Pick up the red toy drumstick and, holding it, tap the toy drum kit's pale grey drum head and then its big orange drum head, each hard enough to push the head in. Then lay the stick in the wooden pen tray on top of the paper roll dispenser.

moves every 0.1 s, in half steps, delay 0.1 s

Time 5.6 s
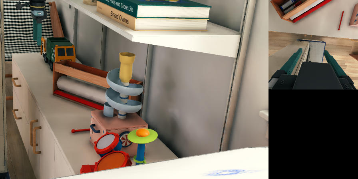C519 R396603681500600500541500409080e347482633

hold
R500502500
R500508500e500510500
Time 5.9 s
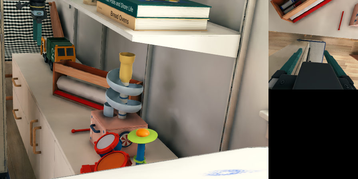C519 R396604681500600500541500409080e347482633

R499518499e499520499
R499526499e499530499
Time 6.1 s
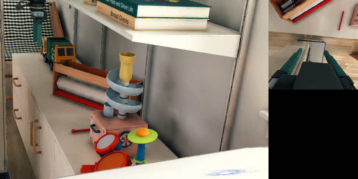C519 R396606681500600500541500409080e347484633

R500534500e500536500
R500542500e501542501
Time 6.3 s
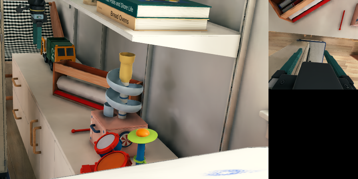C519 R396610681500600500541500409080e347487633

R500550500e505544503
R500552497e505544503
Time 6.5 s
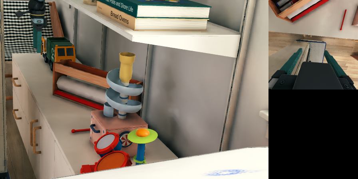C519 R396613681500600500541500409080e347490633

R500546497e501542501
R500538500e499542499
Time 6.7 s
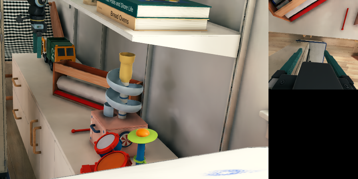C519 R396620681500600500541500409080e348497634

R499538501e499542499
R500540500e500542500
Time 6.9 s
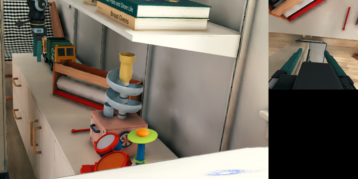C519 R396625681500600500541500409080e348501634

R500538500e499540499
R500540500e500542500
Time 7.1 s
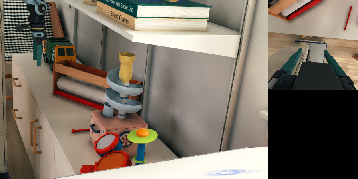C519 R396628681500600500541500409080e348504634

R499540499e497542500
R499542499e500542500
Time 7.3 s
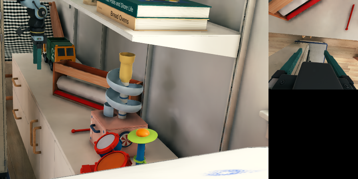C519 R396633681500600500541500409080e348508634

R500538500e499540499
R500540500e500542500
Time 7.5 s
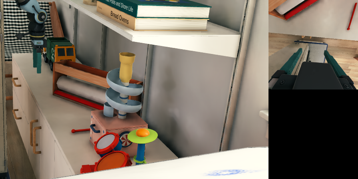C519 R396638681500600500541500409080e348515634

R499542499e500542500
R499542499e500542500
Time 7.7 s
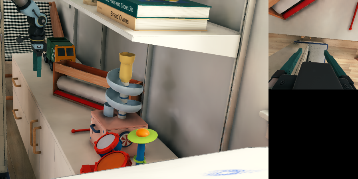C519 R396643681500600500541500409080e348520634

R501540499e500542500
R501538499e499542499
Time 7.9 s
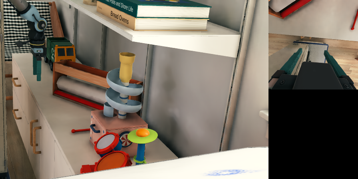C519 R396646681500600500541500409080e348522634

R500542500e500542500
R500540500e500542500
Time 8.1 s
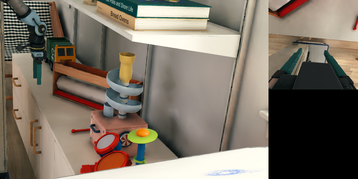C519 R396652681500600500541500409080e348529634

R499540499e499542499
R499540499e497542500
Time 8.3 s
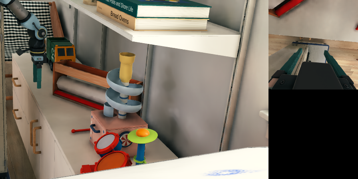C519 R396655681500600500541500409080e348531634

R500542500e500542500
R500540500e500542500
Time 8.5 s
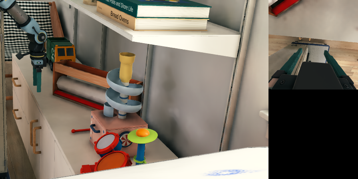C519 R396661681500600500541500409080e348538634

R500536500e496542498
R500526500e490538495
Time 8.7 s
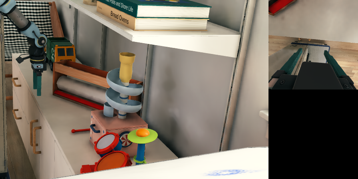C519 R396664681500600500541500409080e348540634

R500516500e495526497
R500508500
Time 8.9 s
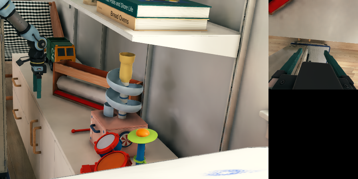C519 R396667681500600500541500409080e347544633

hold
hold
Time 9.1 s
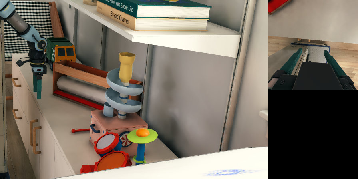C519 R396667681500600500541500409080e347546633

hold
R512502492498500504493
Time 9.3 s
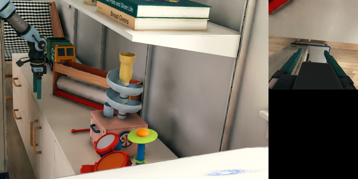C519 R396668681500600500541500409080e347546633

R529502482497500508486
R557504465495500512500
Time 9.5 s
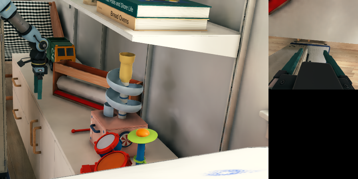C519 R398668680498600499541500409070e348546633

R581504452491500516493
R597506443490500519500
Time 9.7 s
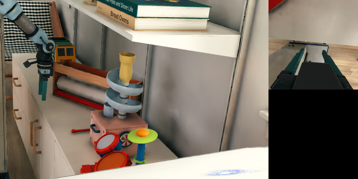C519 R408668674491599495541500409059e358549634

R601508439492500521494
R606508435492500521500
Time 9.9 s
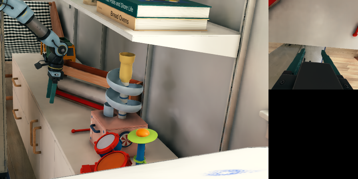C519 R419669668483598492541500409053e369553634

R604506437490500519493
R604506437490500519500
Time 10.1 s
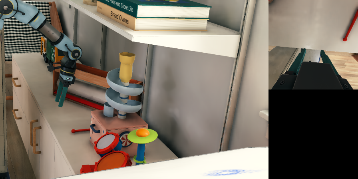C519 R430670661475596489541500409046e379559634

R606506438490500519500
R606506438492500518500
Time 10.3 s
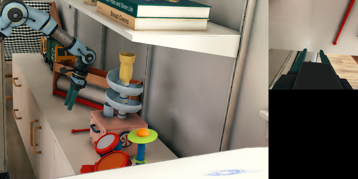C519 R442670655468594486541500409046e390566633

R603506441492500515500
R590504447494500514500
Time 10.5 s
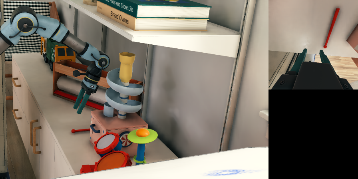C519 R450671650463592484541500409046e395570633

R570502459494500511497
R547502472495500507500
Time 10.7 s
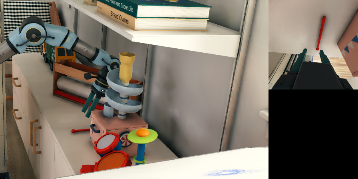C519 R459671645458589482541501409045e404580633

R525502486
R510498494
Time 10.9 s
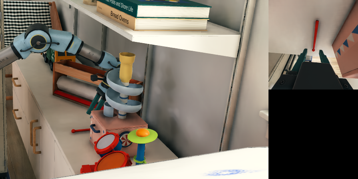C519 R464672642456588481541500409043e410587632

hold
R500498500
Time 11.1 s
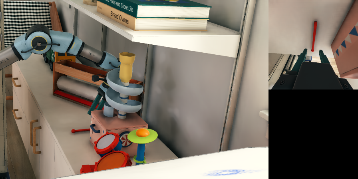C519 R465672642456588481541500409043e410587632

hold
hold
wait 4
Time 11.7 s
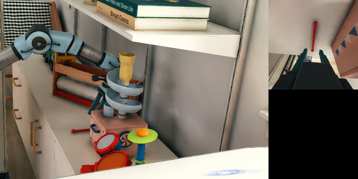C519 R465672642456588481541500409043e410587632

hold
R493514498
R489534497
R488556495
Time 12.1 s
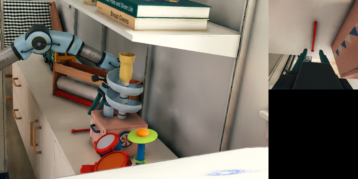C519 R464674642456588481541500409043e410587632

R489568497
R493558498
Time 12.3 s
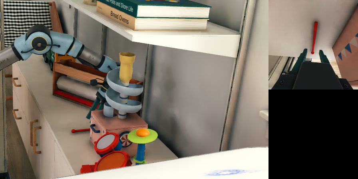C519 R463679641456588481541500409043e410588632

R496538498500500500460
R499516499500500500460
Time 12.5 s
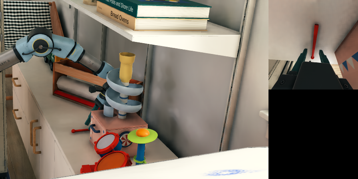C519 R462686641456588481541500409043e412591632

R500504500500500500460
R500498500500500500467
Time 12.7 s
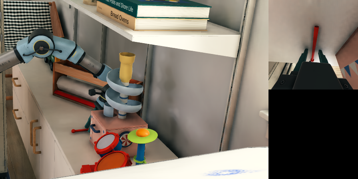C519 R462688641456588481541500409028e412591632

hold
hold
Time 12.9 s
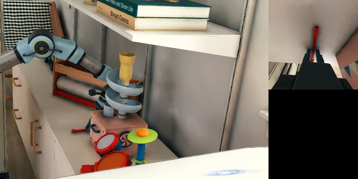C519 R462688641456588481541500409015e412591632

R500500500
hold
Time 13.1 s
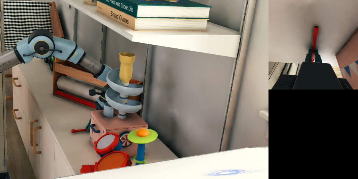C519 R462688641456588481541500409009e412591632

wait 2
R497480500
R493456501499502499500
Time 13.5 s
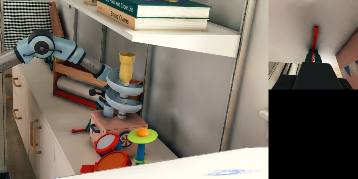C519 R462688641456588481541500409009e413591632

R477422501495508491500
R460396498490514485500
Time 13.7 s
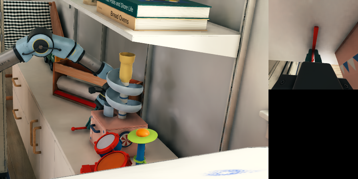C519 R461682641457588480539499408009e408585632

R443386484483526475500
R434394465476538467500
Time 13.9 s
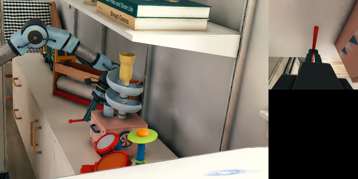C519 R458673641460589479535494407009e404579632

R443408439474546459500
R460424413476552455500
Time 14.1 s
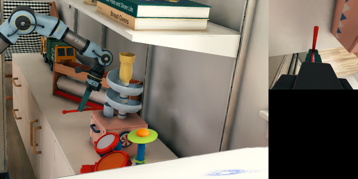C519 R449659636471593476516479403009e384561631

R479440393482554452500
R499450378483556451500
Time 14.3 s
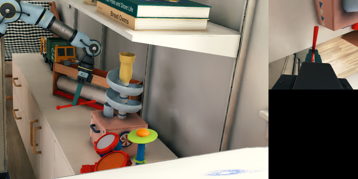C519 R446654628480594473498472404009e378557630

R516460371487556452500
R528466368492554451500
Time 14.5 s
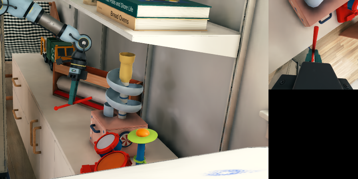C519 R446648615492595470473469409009e369552627

R535472365494554452500
R542474366499554453500
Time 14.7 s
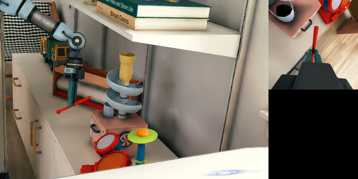C519 R449645601502595468450474417009e364550624

R547478367503554452500
R550480367504554451500
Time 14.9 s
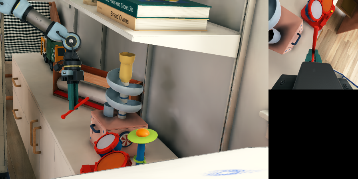C519 R455642583514593466426487434009e363550620

R553478370506554449500
R554478374507552451500
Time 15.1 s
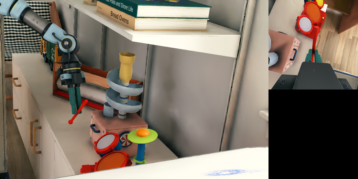C519 R459640573522591465416499446009e364550619

R549480392508546458500
R538484416508536466500
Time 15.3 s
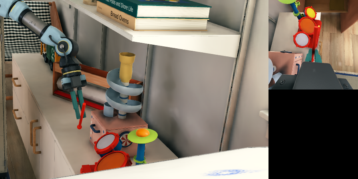C519 R466638556532587462407520468009e369552615

R524490449504520478500
R513494475502510487500
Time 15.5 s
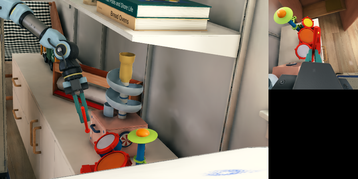C519 R470636548537584460407531480009e371553613

R506496492
hold
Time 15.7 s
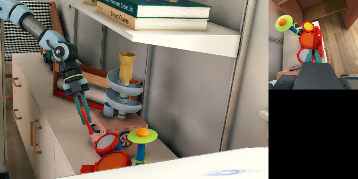C519 R471636546539583460408535482009e371554613

hold
hold
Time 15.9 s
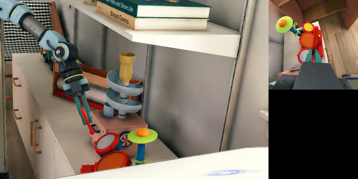C519 R471636546539583459408534482009e372554613

hold
R513494497
R530494492
R544512493
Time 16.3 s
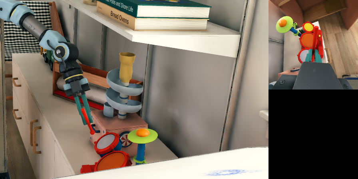C519 R473635546539583459408535482009e374555612

R551532497
R541538501
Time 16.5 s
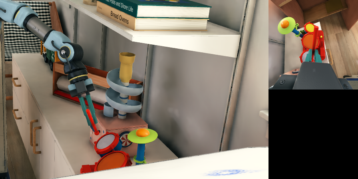C519 R477636545539583460408534482009e377556612

R522534504
R508518503
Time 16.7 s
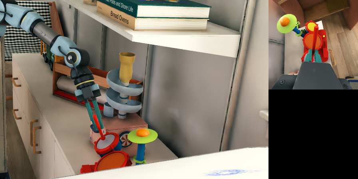C519 R481641545538583460408534482009e382560611

R501504501
R496488498
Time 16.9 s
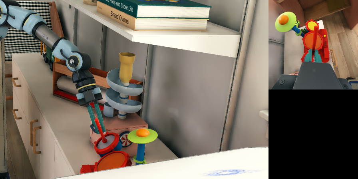C519 R482643545539583459408534482009e383560611

R489472488
R487452461
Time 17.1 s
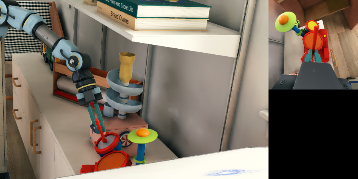C519 R482642545539583459408534482009e382560611

R488448433
R504474411
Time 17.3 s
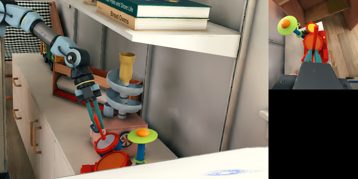C519 R481637542539583459408534482009e381559609

R521512404
R532552421
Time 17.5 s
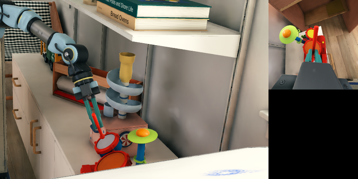C519 R481634532539583460408534482009e382561604

R536574450
R528568478
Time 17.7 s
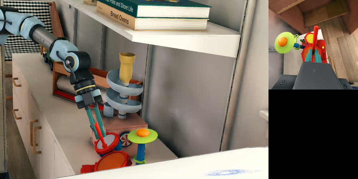C519 R486641522538583460408534482009e390569596

R517544495
R507518502
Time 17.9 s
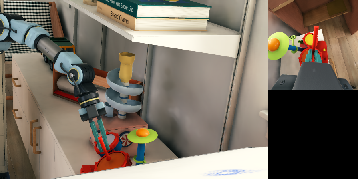C519 R489648520539583460408534482009e393572595

R501506501
hold
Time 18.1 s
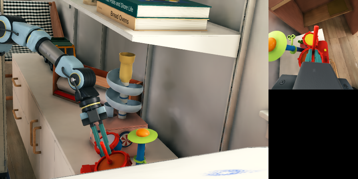C519 R489649520539583460408535482009e393572595

hold
R494486502
R486468505503498503500
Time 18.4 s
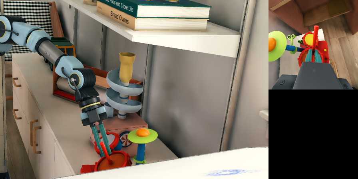C519 R489649520539583459408535482009e393572595

R469452522508490506500
R455452546515482511500
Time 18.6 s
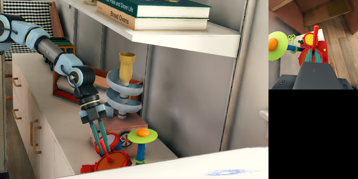C519 R487645521538584461408534481009e389569595

R444474582523472517500
R440504613531464523500
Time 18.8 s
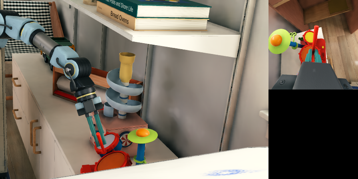C519 R483641525538586467408532478009e386566595

R436518629535460525500
R434520634537460523500
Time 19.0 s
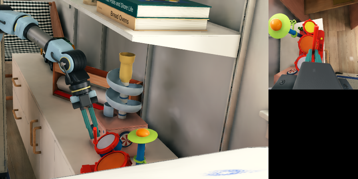C519 R475642540533593485410526466009e378561595

R434516634536462519500
R437510634533466516500
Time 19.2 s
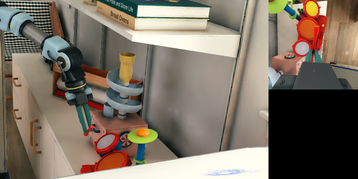C519 R468644554526597502413524457009e374558595

R441506635530468516500
R445504637529470514500
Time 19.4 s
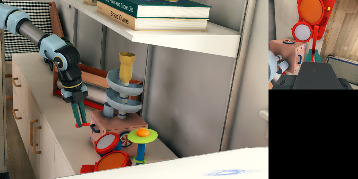C519 R463645565522597512417525451009e372557596

R454500638526472511500
R465498638524474508500
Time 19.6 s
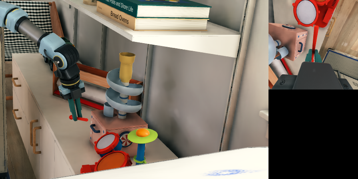C519 R455645583513596526422526443009e368554600

R475496640521478508500
R482494639518480508500
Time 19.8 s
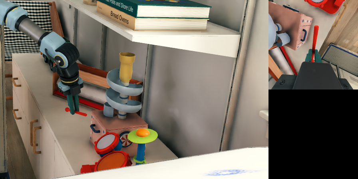C519 R452645598507593535427529438009e367553602

R492492638514482506500
R498492639512484505500
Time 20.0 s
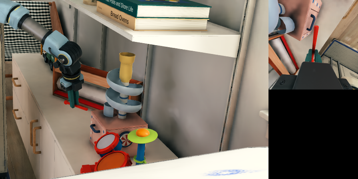C519 R451645609503592539430530435009e367553604

R505490638512486505500
R512488634510488505500
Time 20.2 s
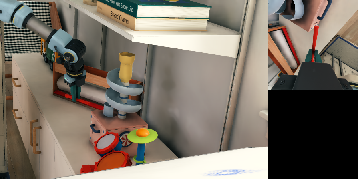C519 R450644624499590543433531432009e368553607

R518488634508490503500
R523488635507490502500
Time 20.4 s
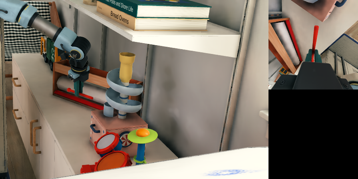C519 R451643638494589546436532430009e371554610

R529486632505492503500
R531486631504492504500
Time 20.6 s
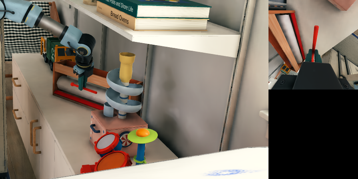C519 R453642653492587548438533429009e375555613

R534486628504492504500
R536484628503494503500
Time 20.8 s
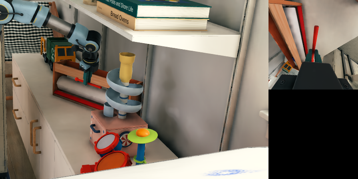C519 R457640667489587549440533427009e380558617

R538484627503494503500
R541484627501494501500
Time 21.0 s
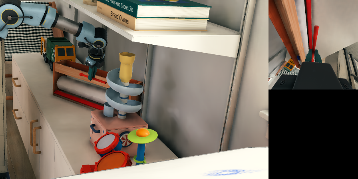C519 R460639681486586549441532426009e386562623

R543486620501496501500
R540486609501496501500
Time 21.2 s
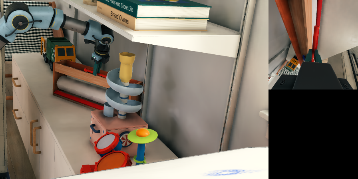C519 R465637695483586549443532424009e393568629

R531488580501498501500
R518492551500498500500
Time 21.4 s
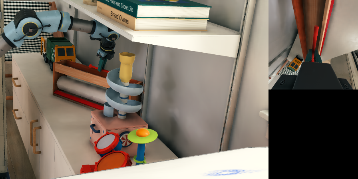C519 R469636707482586548444531424009e400576637

R508494525
hold
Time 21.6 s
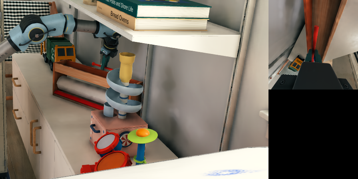C519 R471635713481586548444531423009e403581642

hold
hold
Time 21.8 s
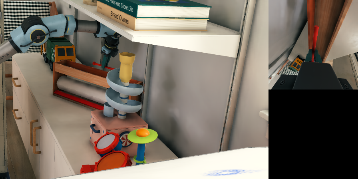C519 R472635714481586548444531423009e403581642

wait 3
R500496497
hold
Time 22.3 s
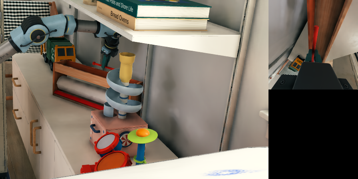C519 R472635714481586548444531423009e403581642

R501498499
hold
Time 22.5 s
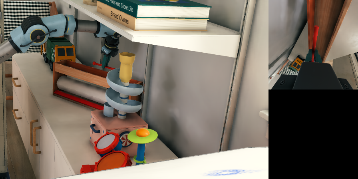C519 R472635713481586548444531423009e403581642

hold
R496514498
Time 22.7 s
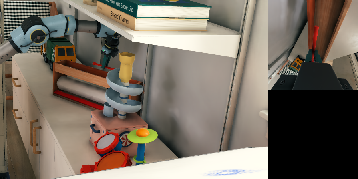C519 R472635713481586548444531423009e403581642

R493536498500502500500
R493556498
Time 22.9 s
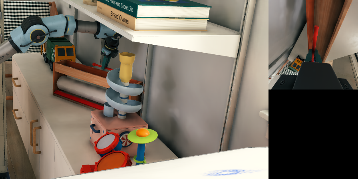C519 R471639713482586548444531423009e403581642

R496564498
R499554499
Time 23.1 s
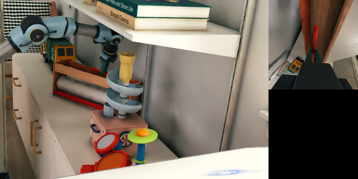C519 R471644713482586548444531424009e403581641

R499534499
R499514499500500500500
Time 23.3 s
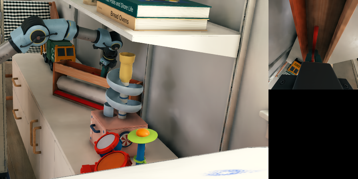C519 R471650713482586548444531424009e404582641

hold
R500498500
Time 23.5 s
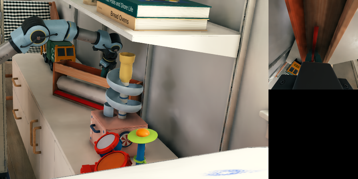C519 R471651713481586548444531424009e404582641

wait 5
R499498501
hold
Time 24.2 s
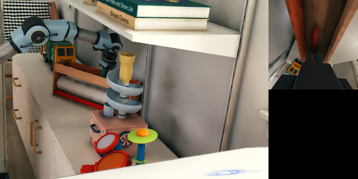C519 R471651713481586548444531424009e404582641

hold
hold
R500498500500500500510
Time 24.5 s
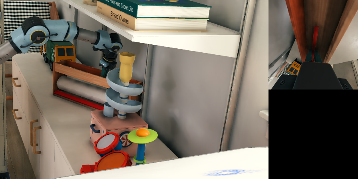C519 R471651713481586548444531424009e404582641

hold
hold
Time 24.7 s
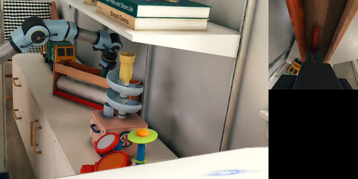C519 R471651714481586548443531424018e404582641

R499498499
R497490497
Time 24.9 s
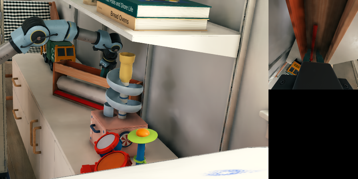C519 R471651714481586548443531424019e404582641

R496476496
R487454488
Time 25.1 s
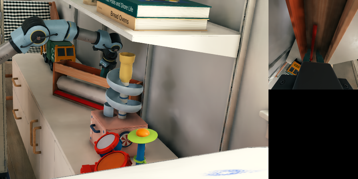C519 R471650713481586548443531423019e404582641

R472434477
R447432464500500500540
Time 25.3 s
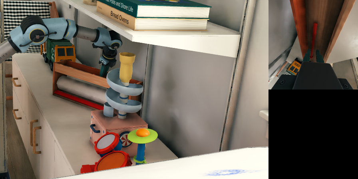C519 R469644712481586548443531424019e400577639

R418450450500500500540
R403470442500500500540
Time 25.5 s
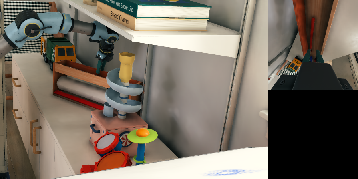C519 R465639709482586548443531424019e397573637

R400484445501500501540
R418492455500500503540
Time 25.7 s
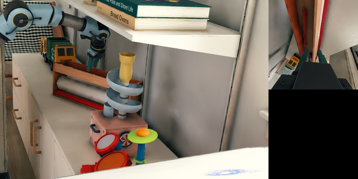C519 R452635701482585549443532424041e382560629

R444496470499498501534
R470498484
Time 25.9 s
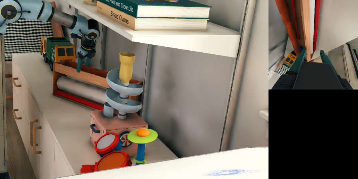C519 R445634697482585549443531424055e378557628

R488498492
hold
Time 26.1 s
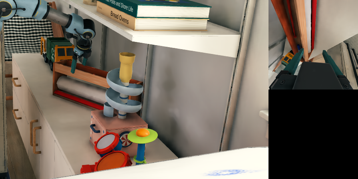C519 R441634695481585548444531424077e375555627

R497500500500500500500
hold
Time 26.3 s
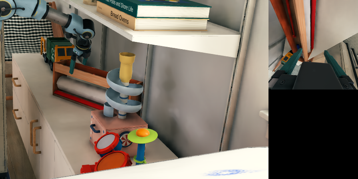C519 R441634695481585548444531423080e375555627

R500498500
hold
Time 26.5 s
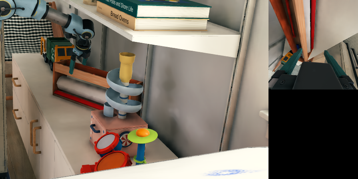C519 R441635695481585548444531424080e375555627

hold
hold
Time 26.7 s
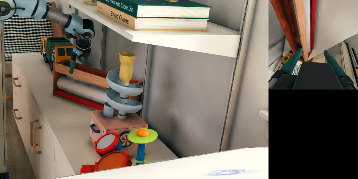C519 R441634695481585548444531423080e375555627

hold
hold
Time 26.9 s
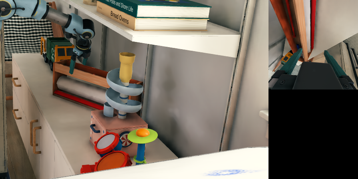C519 R441634695481585548444531423080e375555627

hold
hold
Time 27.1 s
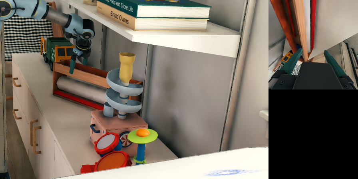C519 R441634695481585548444531423080e375555627

hold
hold
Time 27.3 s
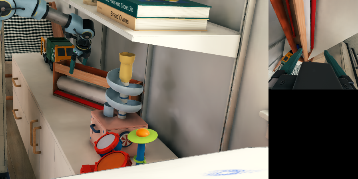C519 R441634695481585548444531423080e375555627

done
